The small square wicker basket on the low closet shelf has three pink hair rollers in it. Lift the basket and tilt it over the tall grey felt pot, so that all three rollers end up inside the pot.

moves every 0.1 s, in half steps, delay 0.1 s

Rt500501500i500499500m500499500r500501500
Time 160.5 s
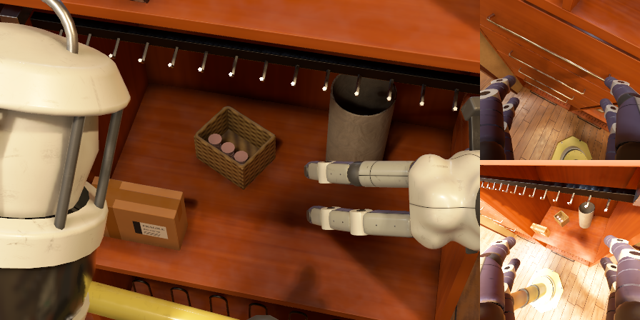C554 R549722401470573561595521523201t529383735i529616735m471616735r471384735e653735302 L309713447498573568596483521202t529617735i529383734m471383734r471617734e237691306

R499512506502496501500t500512500i500488500m500488500r500512500
R496528516505490503500
R491550527507484504500t500510500i500489500m500489500r500511500e503516428
R486566536512478504500t500506499i500497499m500497499r500503499e505484390
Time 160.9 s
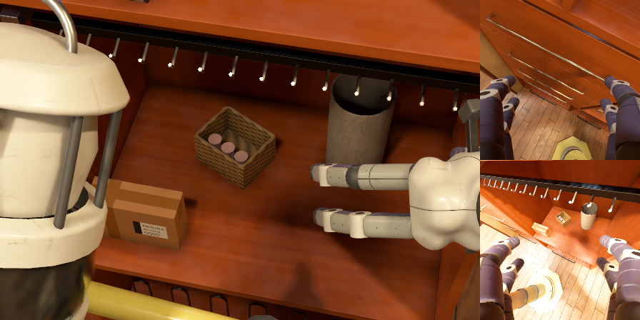C554 R548726403466572561594521528184t529395735i529605735m471605735r471395735e653738299 L309713447499573568596483520202t529617735i529383734m471383734r471617734e237691306

R481576542515474506500t500505500i500496500m500496500r500504500e503458376
R476584546517474506500t500504500i500496500m500496500r500504500e500470403
R474588550519476507500t500498501i500494501m500494501r500506501e494504450
R469592552517476506500t500506502i500483502m500483502r500517502e494540486
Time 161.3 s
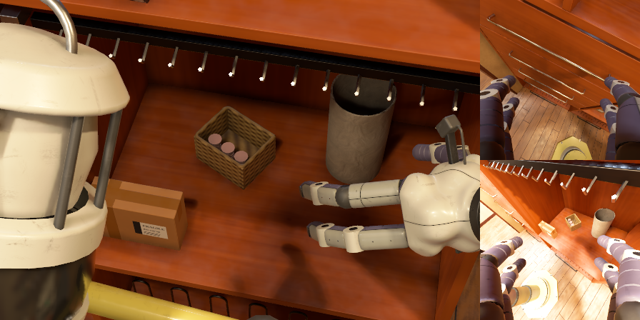C554 R543743413452566558585520548174t529400735i529600735m471600735r471400735e653735282 L309713447499573568596483521202t529617735i529383734m471383734r471617734e237691306

R465588550515478506500t500501501i500496501m500496501r500504501
R461586550513482505500t500510500i500489501m500489501r500511501
R456590551514484503500t500498498i500509498m500509498r500491498
R454588550513484502500
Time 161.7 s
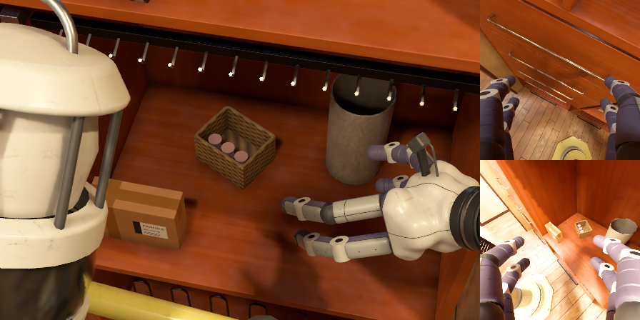C554 R534762424439557554574517565158t529406736i529589736m471589736r471411736e651749286 L309713447498573568596483521202t529617735i529383734m471383734r471617734e237690306

R452582550511488501500t500495499
R449582550507490499500
R447582551507492499500
R446580553507494499500
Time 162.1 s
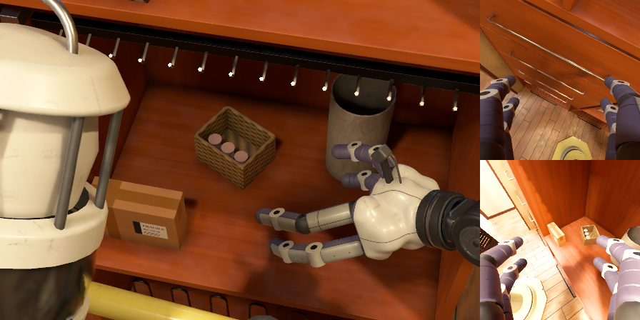C554 R523780435432553551566513574171t529401735i529598734m471598734r471402734e644769297 L309713447498573568596483521202t529617735i529383734m471383734r471617734e237690306

R448576554506494496500
R448576554505496496500
R446576558505498496500
R445576559504500497500
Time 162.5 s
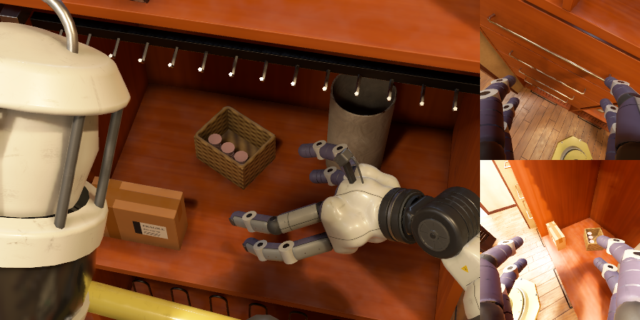C554 R511797447430552549562509578171t529401735i529598734m471598734r471402734e635784310 L309713447498573568596483521202t529617735i529383734m471383734r471617734e237690306

R447572563502500496500
R448572566503502495500
R454566568503504495500
R454566571503504495500
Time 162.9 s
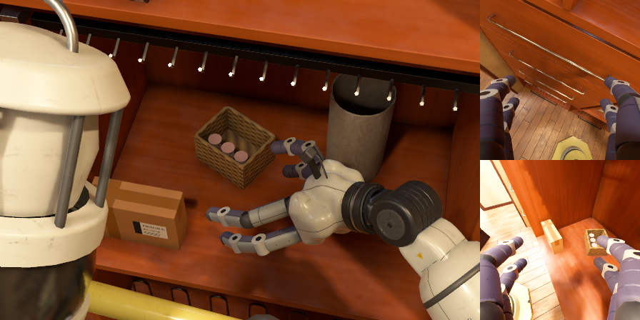C554 R500813460430553549560507579171t529401735i529599734m471599734r471401734e623796323 L309713447498573568596483521202t529617735i529383734m471383734r471617734e237690306

R458566577503504495500
R462564582501504494500
R469558583501504494500
R473558587501504494500
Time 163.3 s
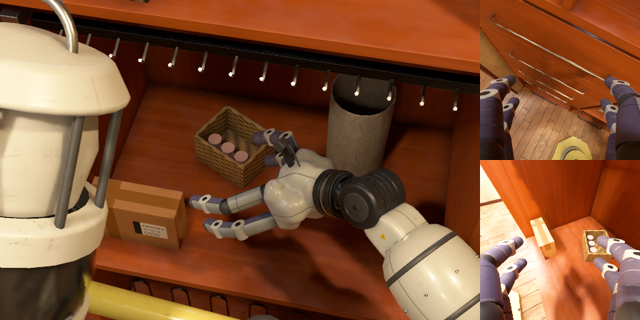C554 R491826477432554549561504579171t529401735i529599734m471599734r471401734e611803336 L309713447498573568596483521202t529617735i529383734m471383734r471617734e237690306

R482554592501506494500
R490550594501506494500
R499546598501506494500
R504544601501506494500
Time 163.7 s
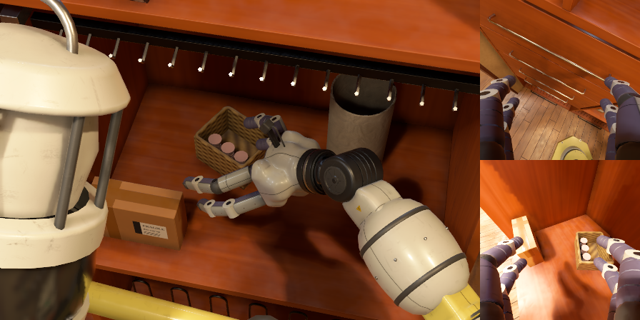C554 R487838497434556550561503579171t529401735i529599734m471599734r471401734e599805351 L309713447498573568596483521202t529617735i529383734m471383734r471617734e237690306

R512538603
R519534599501508494500
R525528592
R525524583e456486547
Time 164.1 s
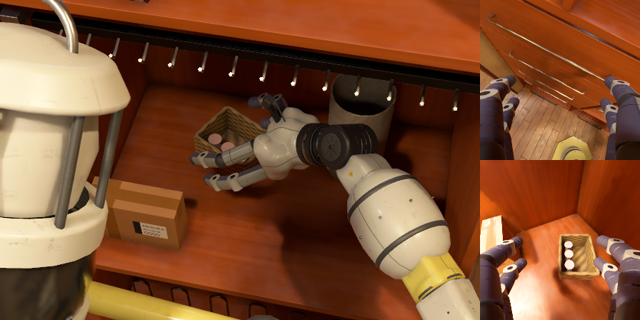C554 R490847519436558550563502578171t529401735i529599734m471599734r471401734e588802365 L309713447498573568596483521202t529617735i529383734m471383734r471617734e237690306

R523518564e464488535
R516512547e477488527
R512504529503506495500e490492515
R507502513
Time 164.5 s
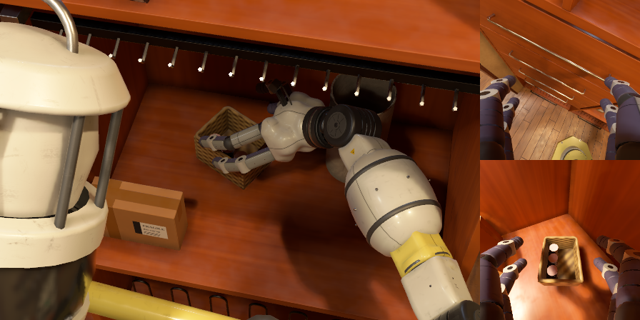C554 R494850531436558551563502578171t529401735i529599734m471599734r471401734e580799375 L309713447498573568596483521202t529617735i529383734m471383734r471617734e237690306

hold
hold
R502504501t500503500i500498500m500498500r500502500
R502520496t500514500i500487500m500487500r500513500
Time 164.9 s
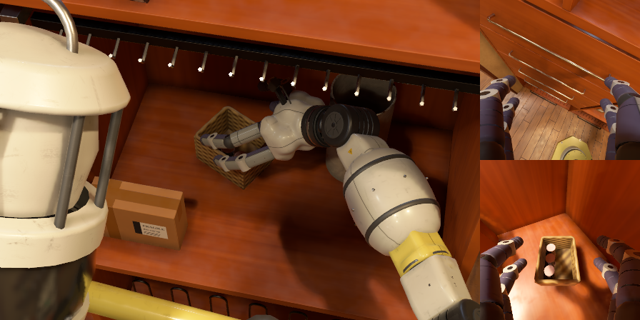C554 R495850532438559552564499576171t529401735i529599734m471599734r471401734e579798375 L309713447498573568596483521202t529617735i529383734m471383734r471617734e237690306

R503540490
R506564485t500509500i500487500m500487500r500513500
R511578483t500503500i500494500m500494500r500506500
R510576485500502500500t500502500i500496500m500496500r500504500
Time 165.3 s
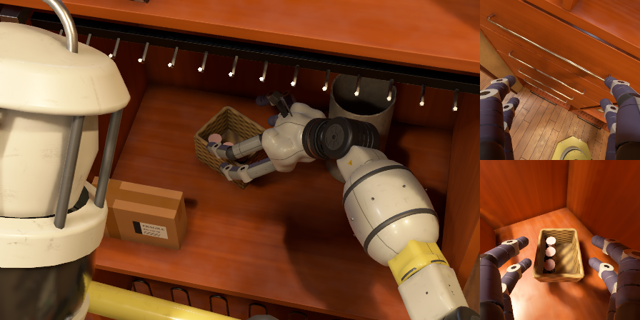C554 R495858531438559552564500576146t529415735i529586734m471586734r471414734e578801373 L309713447498573568596483521202t529617735i529383734m471383734r471617734e237690306

R510560489t500494500i500498500m500498500
R506542492t500500501i500490501m500490501r500510501
R505526496t500503500i500499500m500499500r500501500
R503510499t500508500i500494501m500494501r500506501
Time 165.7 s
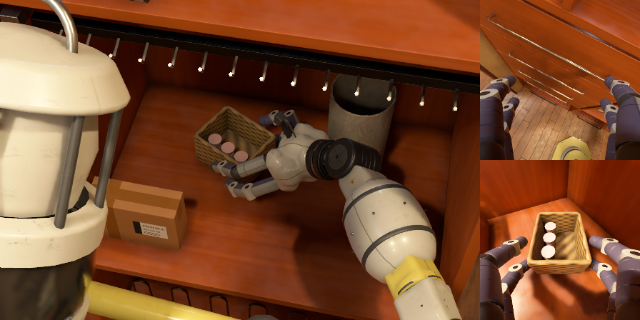C554 R497873528438558553565500576140t529413735i529579735m471579735r471421735e576806370 L309713447498573568596483521202t529617735i529383734m471383734r471617734e237690306

Rt500503500i500504500m500504500r500496500
Rt500501500
hold
Rt500507500i500494500m500494500r500506500
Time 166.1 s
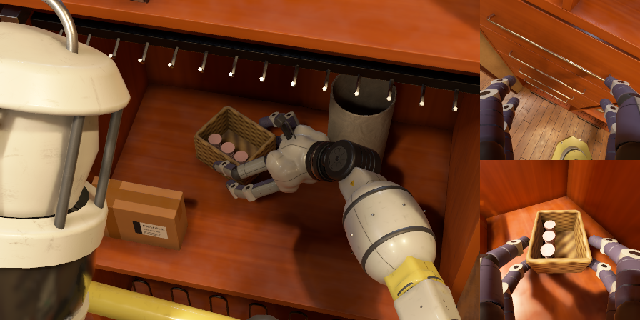C554 R498873528439559553565499576137t529418735i529580735m471581735r471419735e576806370 L309713447498573568596483521202t529617735i529383734m471383734r471617734e237690306

Rt500513500i500489500m500489500r500511500
Rt500512500i500489500m500489500r500511500
Rt500508500i500489500m500489500r500511500
Rt500492500i500500499m500501500r500512500
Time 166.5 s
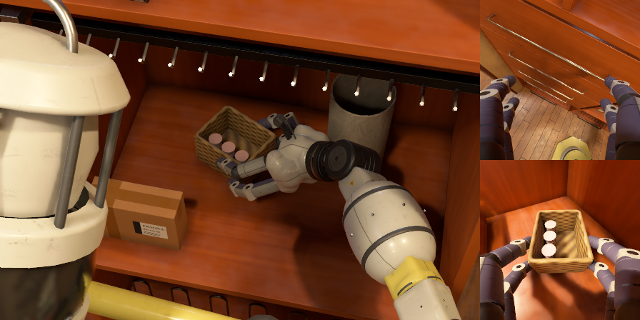C554 R498873528439559553565499576117t529429735i529572735m471572735r471428735e576806370 L309713447498573568596483521202t529617735i529383734m471383734r471617734e237690306

Rt500496500i500495500m500495500r500505500
Rt500502499i500489499m500489499r500511499
Rt500510500i500481499m500481499r500516499
Rt500509500
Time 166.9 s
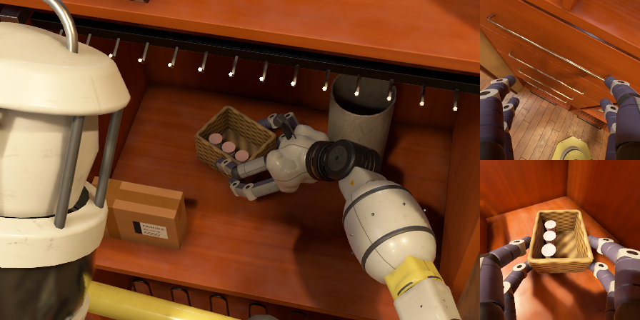C554 R498873528439559553565500576117t529427735i529570735m471570735r471429735e576806370 L309713447498573568596483521202t529617735i529383734m471383734r471617734e237690306

Rm500484499r500518499
hold
R500490500i500485499
R497476501499500502500
R493458505496506503500
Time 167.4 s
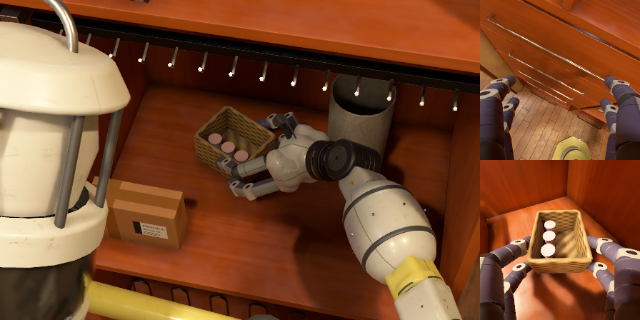C554 R498872528439559553565500576115t529428735i529568735m471569735r471429735e576806370 L309713447498573568596483521202t529617735i529383734m471383734r471617734e237690306

R488446505494512504500e512494499
R486444506490518506500e511496497
R486450506487524511500
R485454508486528513500
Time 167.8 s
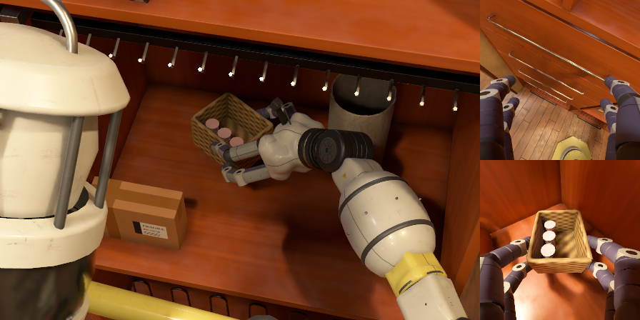C554 R496863529442560555572505569115t529428735i529568735m471569735r471429735e579804370 L309713447498573568596483521202t529617735i529383734m471383734r471617734e237691306

R486460506486528515500
R486460506487530516500
R488462505489530517500
R487462504489528517500
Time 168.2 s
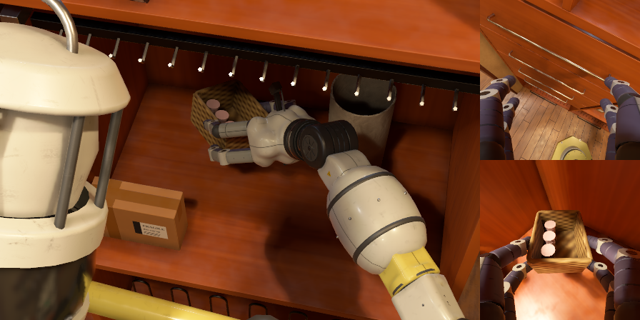C554 R493853531450561562585522547115t529428735i529569735m471569735r471429735e579804370 L309713447498573568596483521202t529617735i529383734m471383734r471617734e237691306

R488460505491528518500
R488460505491528518500
R490460506493528519500
R492456507494528520500
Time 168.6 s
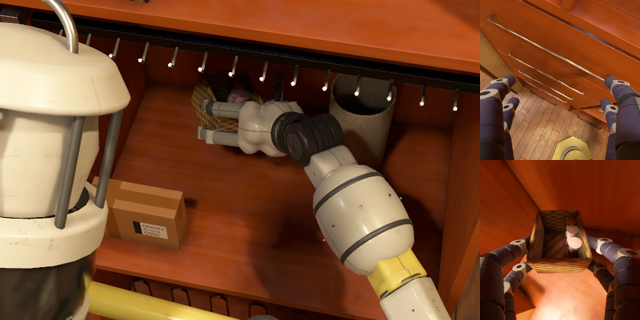C554 R491844532456560567589537525115t529428735i529569735m471569735r471429735e575808369 L309713447498573568596483521202t529617735i529383734m471383734r471617734e237691306

R495456506494528520500
R495456506494528520500
R499454506494528520500e458522494
R502450505494528521500
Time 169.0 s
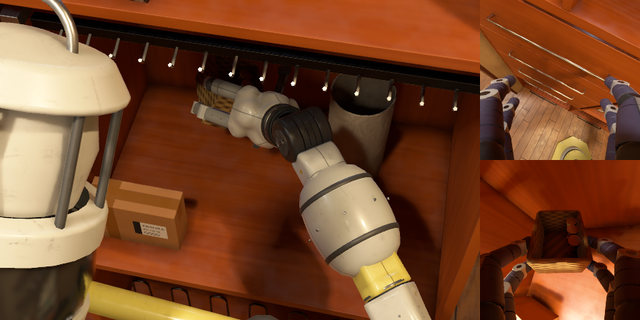C554 R490836534462559571586550505115t529428735i529569735m471569735r471429735e568812368 L309713447498573568596483521202t529617735i529383734m471383734r471617734e237691306

R506452505494528521500
R512450504494526521500
R517448502494526521500
R521446502493524523500
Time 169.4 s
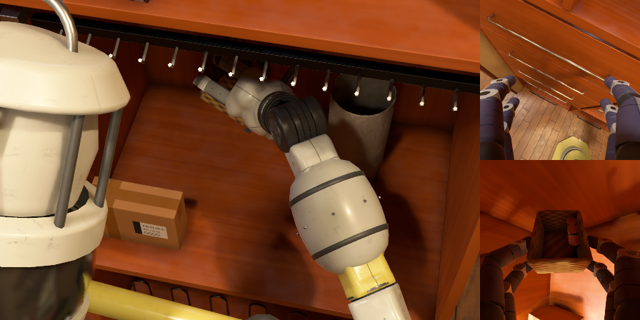C554 R493823535468557575574565482115t529428735i529569735m471569735r471429735e560815368 L309713447498573568596483521202t529617735i529383734m471383734r471617734e237690306

R530446502492522525500
R541444499492522525500
R549442496493520526500e491506500
R562440494494518529500e498506495
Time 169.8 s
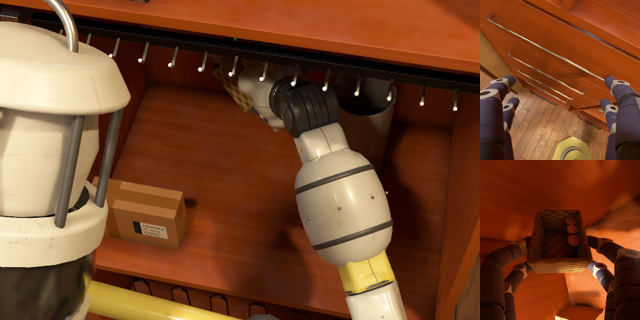C554 R501811535470557577555576465115t529428735i529569735m471569735r471429735e557815368 L309713447498573568596483521202t529617735i529383734m471383734r471617734e237690306

R571444489496518529500
R573450488499516524500
R569458488501512521500
R554470492503508515500
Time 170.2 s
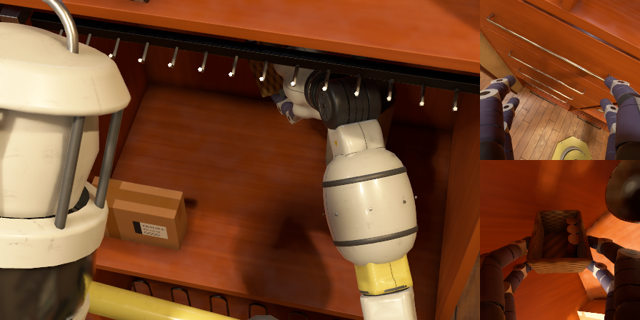C554 R516800532468553579533584457115t529428735i529569735m471569735r471429735e558816367 L309713447499573568596483520202t529617735i529383734m471383734r471617734e237691306

R539480493504506509500
R522490496503504504500
hold
hold
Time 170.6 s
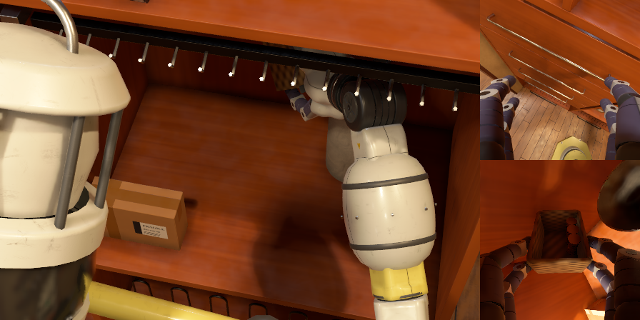C554 R523796531468549581525587457115t529428735i529569735m471569735r471429735e562817364 L309713447498573568596483521202t529617735i529383734m471383734r471617734e237691306

hold
hold
R507500499504506506500e483516489
R517502498506512514500
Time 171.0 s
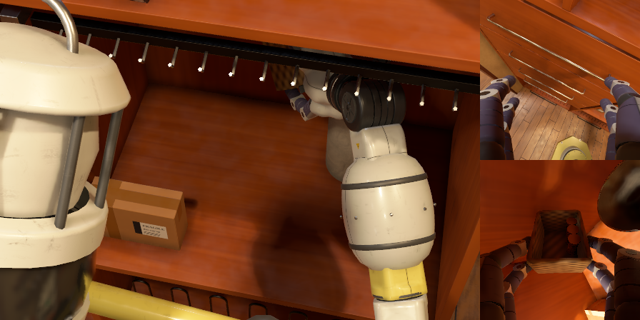C554 R523796531468549581525587457115t529428735i529569735m471569735r471429735e561817364 L309713447498573568596483521202t529617735i529383734m471383734r471617734e237691306

R526506493510514523500
R531508489515516528500
R531510487518516530500
R531508487518516530500
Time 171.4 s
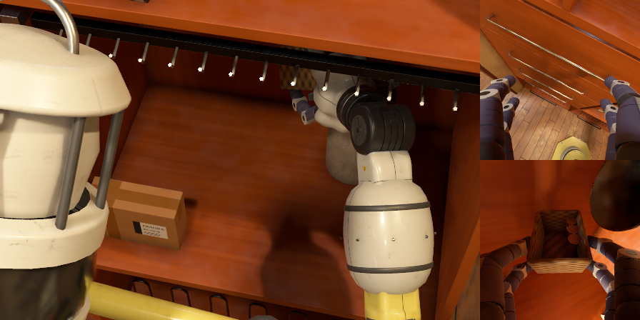C554 R529797530469539587507592461115t529428735i529569735m471569735r471429735e556825356 L309713447499573568596483520202t529617735i529383734m471383734r471617734e237691306

R532510485518516530500
R527508487519516528500
R521506490519516523500
R516502495518514523500
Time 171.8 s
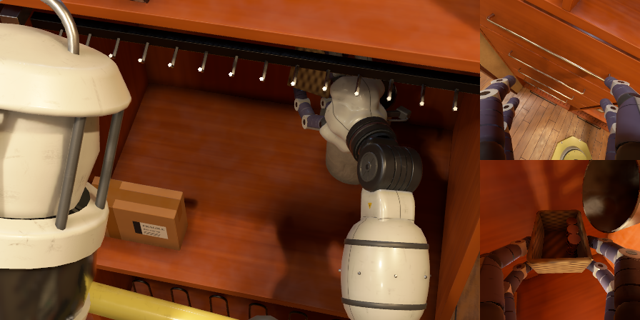C554 R536798527473518595479595476115t529428735i529569735m471569735r471429735e547833344 L309713447499573568596483521202t529617735i529383734m471383734r471617734e237691306

R513500497516512522500
R513500497514510521500
R511502497512510520500
R512500495511508522500
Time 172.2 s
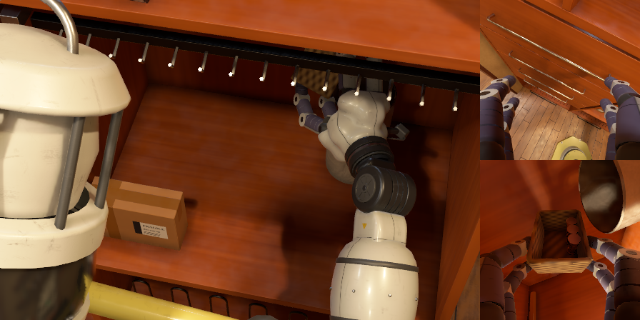C554 R539797527479504598463592488115t529428735i529569735m471569735r471429735e539838337 L309713447498573568596483521202t529617735i529383734m471383734r471617734e237691306

R513502496513506523500
R514502494514506521500
R514504494512506520500
R512506495512506520500
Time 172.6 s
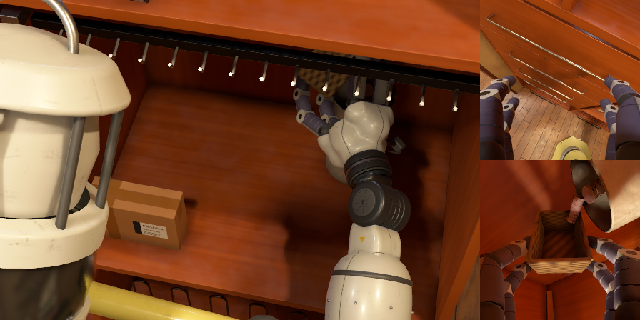C554 R542797526484492598447585498115t529428735i529569735m471569735r471429735e536839333 L309713447498573568596483521202t529617735i529383734m471383734r471617734e237691306

R509506496511506517500
R509504496509504514500
R504502497
R503502499502500501500
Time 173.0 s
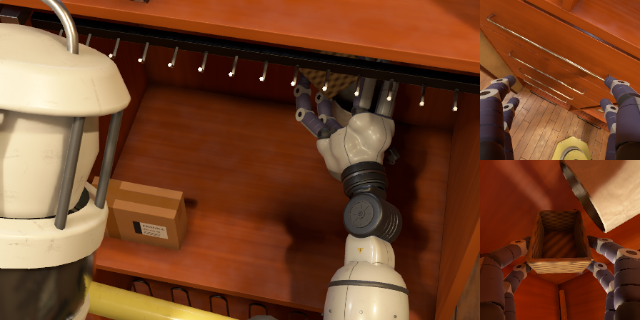C554 R545798525489483598437578506115t529428735i529569735m471569735r471429735e538841329 L309713447498573568596483521202t529617735i529383734m471383734r471617734e237691306

R500500500
hold
R496496500498500499500
R482490504496498494500
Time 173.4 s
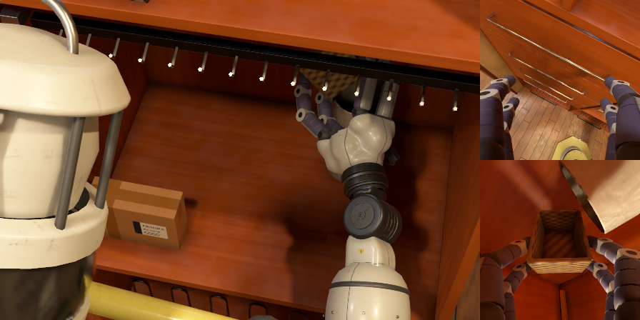C554 R545798525489483598438578507115t529428735i529569735m471569735r471429735e539841329 L309713447498573568596483521202t529617735i529383734m471383734r471617734e237691306

R467486508491496486500
R452482511485494481500
R439480514481492479500
R435480516481488477500
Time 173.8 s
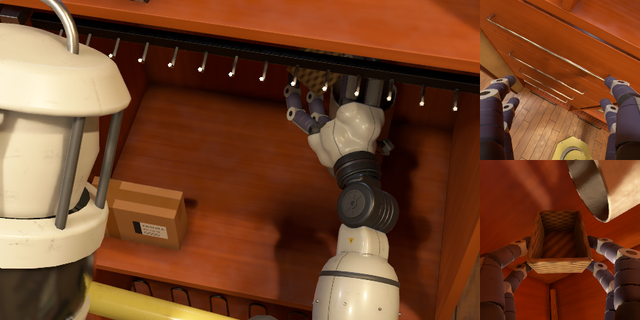C554 R536795526484493598447585497115t529428735i529569735m471569735r471429735e530840333 L309713447498573568596483521202t529617735i529383734m471383734r471617734e237691306

R437486517479486476500
R440492516479484476500
R439494514481480477500
R443500514482478477500
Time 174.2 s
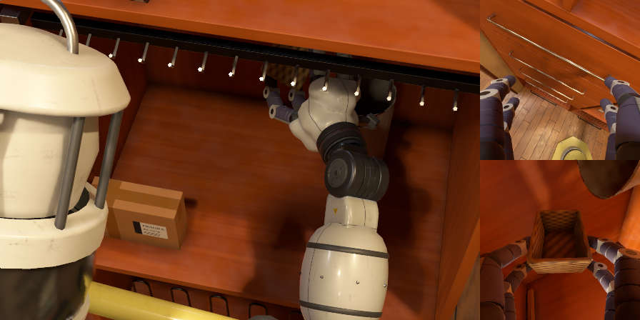C554 R522794530473512596464591479115t529428735i529569735m471569735r471429735e526836343 L309713447498573568596483521202t529617735i529383734m471383734r471617734e237690306

R448506514485476477500
R450512515487474477500
R451516513486472479500
R453520512489470478500
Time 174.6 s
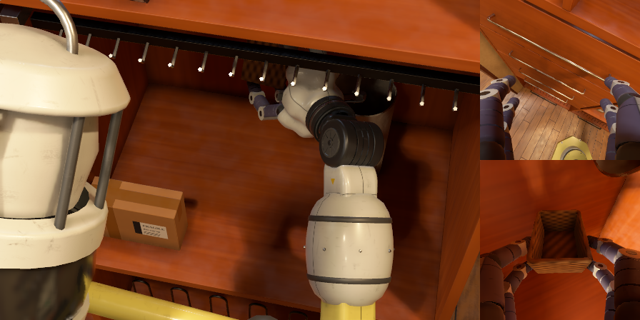C554 R510796533461528588485592464115t529428735i529569735m471569735r471429735e536830354 L309713447498573568596483521202t529617735i529383734m471383734r471617734e237691306

R458524512492468480500e552460547
R461528511496466482500e545460543
R463532510500466482500
R469534509503468481500
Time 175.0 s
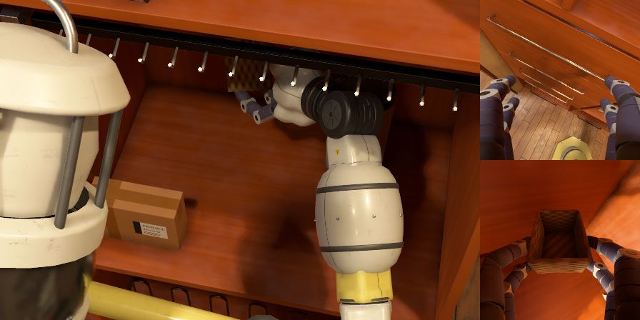C554 R500802535448539576509591459115t529428735i529569735m471569735r471429735e546821364 L309713447498573568596483521202t529617735i529383734m471383734r471617734e237690306

R471536508505468482500
R476536508506470483500
R477538506508470484500
R482540504513470484500
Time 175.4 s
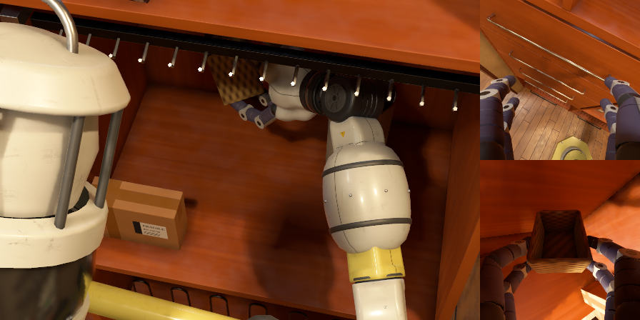C554 R492811536438545564531589468115t529428735i529569735m471569735r471429735e553814371 L309713447498573568596483521202t529617735i529383734m471383734r471617734e237690306

R485538503514472485500
R487540503514474485500e503482520
R489538503515474483500e499482520
R490540502516476481500
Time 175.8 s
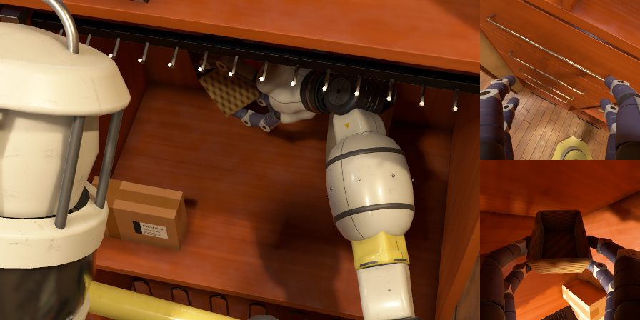C554 R489818536431546556546587484115t529428735i529569735m471569735r471429735e555809376 L309713447498573568596483521202t529617735i529383734m471383734r471617734e237690306

R493540501518478482500
R496538500518478482500
R496540498519478481500
R497540496521480481500
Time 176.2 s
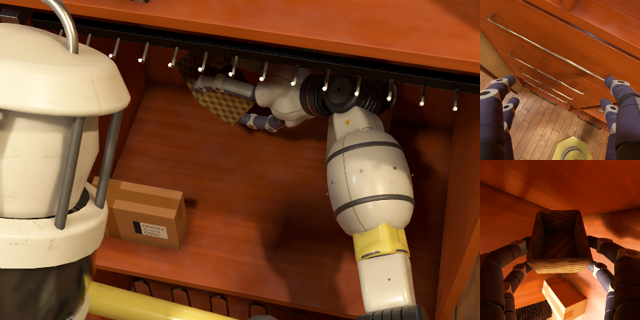C554 R486828536427549548560580509115t529428735i529569735m471569735r471429735e556806379 L309713447498573568596483521202t529617735i529383734m471383734r471617734e237690306

R499538497521480481500
R502538496522480480500
R502536496522480480500
R505538494521482481500
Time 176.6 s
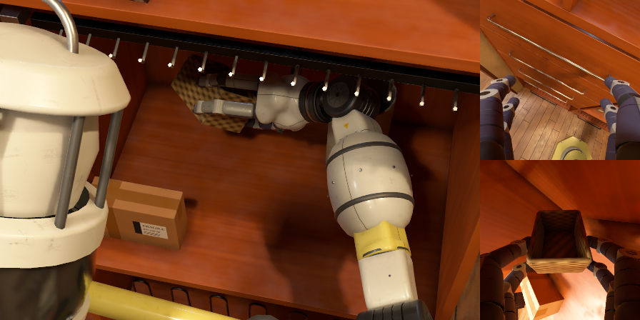C554 R486836535427551545567568530115t529428735i529569735m471569735r471429735e557804380 L309713447498573568596483521202t529617735i529383734m471383734r471617734e237691306

R506538492522484480500
R509540491522484480500e502512487
R509538491523484481500e500512487
R512538490523486481500e508514484
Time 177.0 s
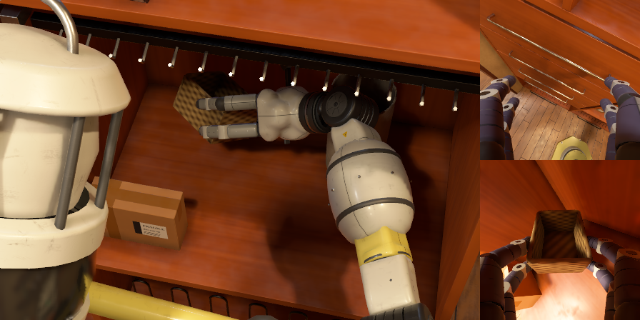C554 R488846534429555545571548552115t529428735i529569735m471569735r471429735e558805379 L309713447498573568596483521202t529617735i529383734m471383734r471617734e237691306

R514540489523486481500e512514481
R518542487523486478500e514518478
R518542487524488479500
R519544485524488479500
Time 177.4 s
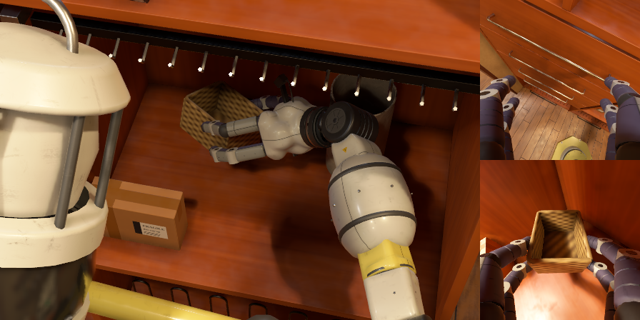C554 R491855531434558548570525567115t529428735i529569735m471569735r471429735e560808375 L309713447498573568596483521202t529617735i529383734m471383734r471617734e237691306

R522550484523488481500
R523550487520490483500
R517550489515494488500
R514544491508498493500
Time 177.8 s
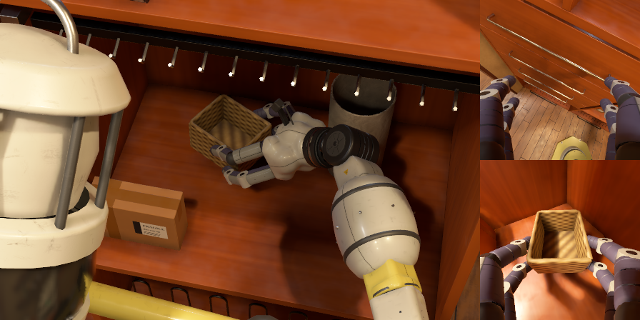C554 R496866529438559552566503575115t529428735i529569735m471569735r471429735e563813369 L309713447499573568596483521202t529617735i529383734m471383734r471617734e237691306

R509536496
R505526498
R501514498
R500506500e491502500
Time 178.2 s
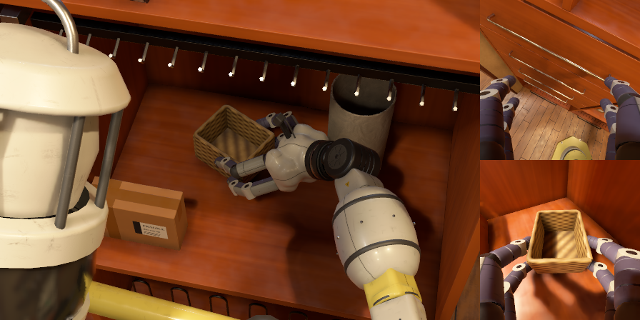C554 R497873528439559553565500576115t529428735i529569735m471569735r471429735e563815367 L309713447498573568596483521202t529617735i529383734m471383734r471617734e237691306

hold
hold
hold
R498498499t500505499i500489499m500489499r500514499
R498496499t500502500i500496500m500496500r500505500
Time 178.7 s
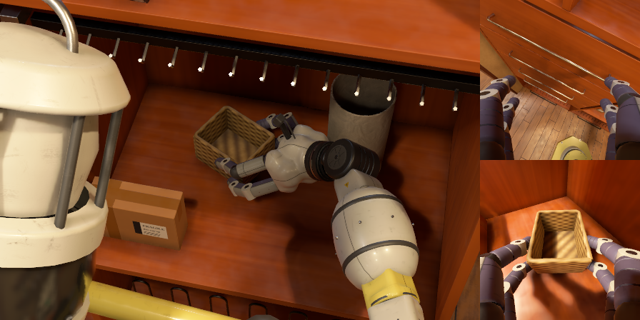C554 R497873528439559553565500576115t529428735i529569735m471569735r471429735e562815367 L309713447498573568596483521202t529617735i529383734m471383734r471617734e237690306

Rt500499500i500501500m500501500r500499500
R502498501500498500500t500497500i500503500m500503500r500497500
R500496500t500495500i500505500m500505500r500495500
R499492502t500487500i500516500m500515500r500488500
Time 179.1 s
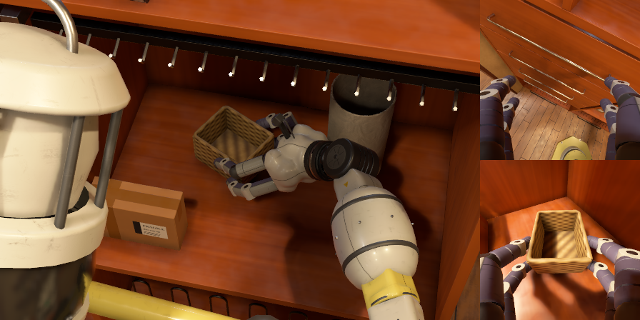C554 R497873528439559553565500576117t529427735i529570735m471570735r471427735e562815367 L309713447498573568596483521202t529617735i529383734m471383734r471617734e237690306

R496486503t500491500i500513500m500513500r500490500
R493476505t500495500i500509500m500509500r500494500
R488454510m500502500
R482434513
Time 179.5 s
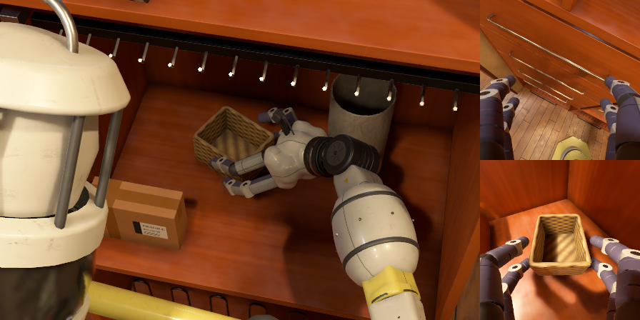C554 R497871528438559552565500576142t529416735i529583735m471583735r471417735e563814367 L309713447498573568596483521202t529617735i529383734m471383734r471617734e237690306

R477420515499500497500e502482521
R470412514e499480524
R467412508496500498500e501478525
R462412503e501476525
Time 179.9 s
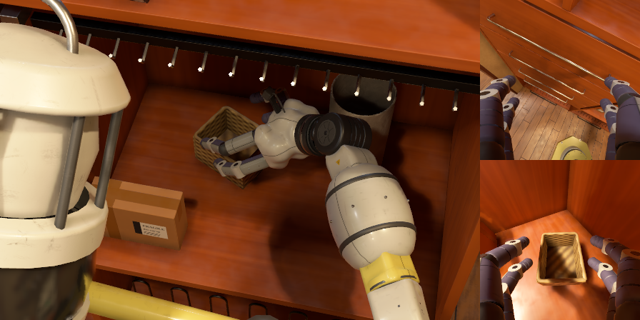C554 R491853531440560553565499576142t529416735i529584735m471584735r471417735e564811371 L309713447498573568596483521202t529617735i529383734m471383734r471617734e237691306

R459416497498498499500e498480521
R456418493498498499500e497482519
R461432489e496486516
R468450488e496492512
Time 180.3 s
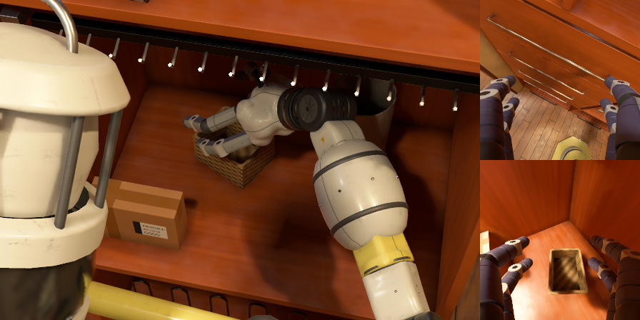C554 R484837531441561552566500575142t529416735i529584735m471584735r471417735e564806376 L309713447498573568596483521202t529617735i529383734m471383734r471617734e237691306

R483474494500498500500
hold
R500500500
hold
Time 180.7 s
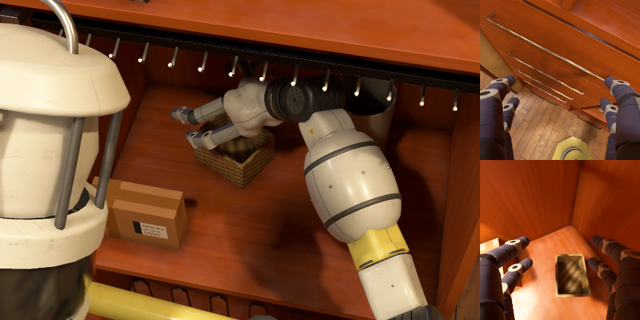C554 R479828529441562552566499575142t529416735i529584735m471584735r471417735e563805377 L309713447498573568596483521202t529617735i529383734m471383734r471617734e237691306

hold
hold
hold
hold
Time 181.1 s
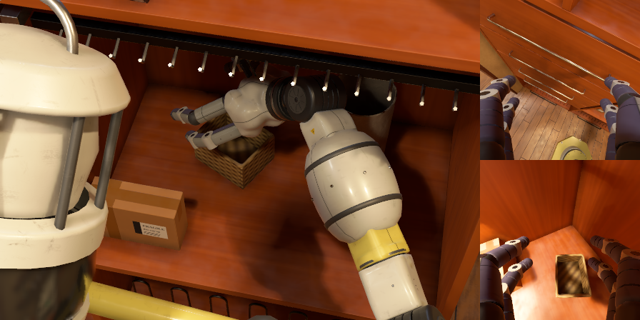C554 R479828529441562551565500576142t529416735i529584735m471584735r471417735e563805377 L309713447498573568596483521202t529617735i529383734m471383734r471617734e237691306

hold
hold
hold
hold
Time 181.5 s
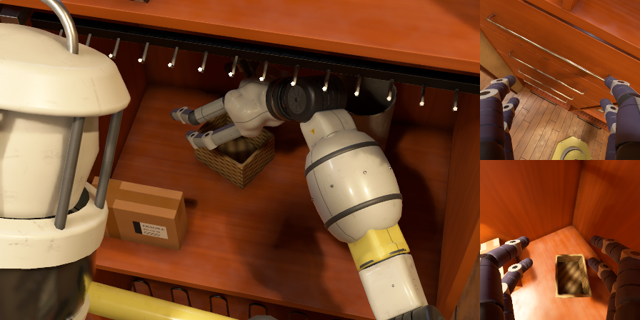C554 R479828529441562551565500576142t529416735i529584735m471584735r471417735e563805377 L309713447498573568596483521202t529617735i529383734m471383734r471617734e237691306

hold
hold
hold
hold
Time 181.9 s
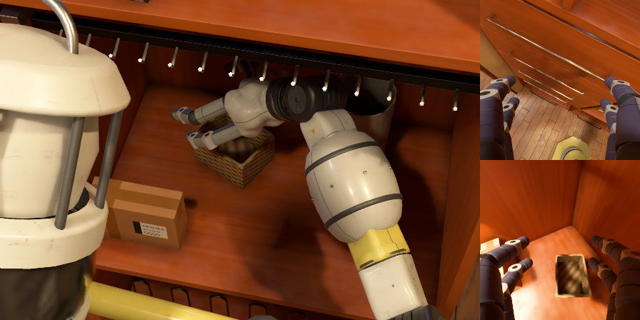C554 R479828529441562551565500576142t529416735i529584735m471584735r471417735e563805377 L309713447498573568596483521202t529617735i529383734m471383734r471617734e237691306

done
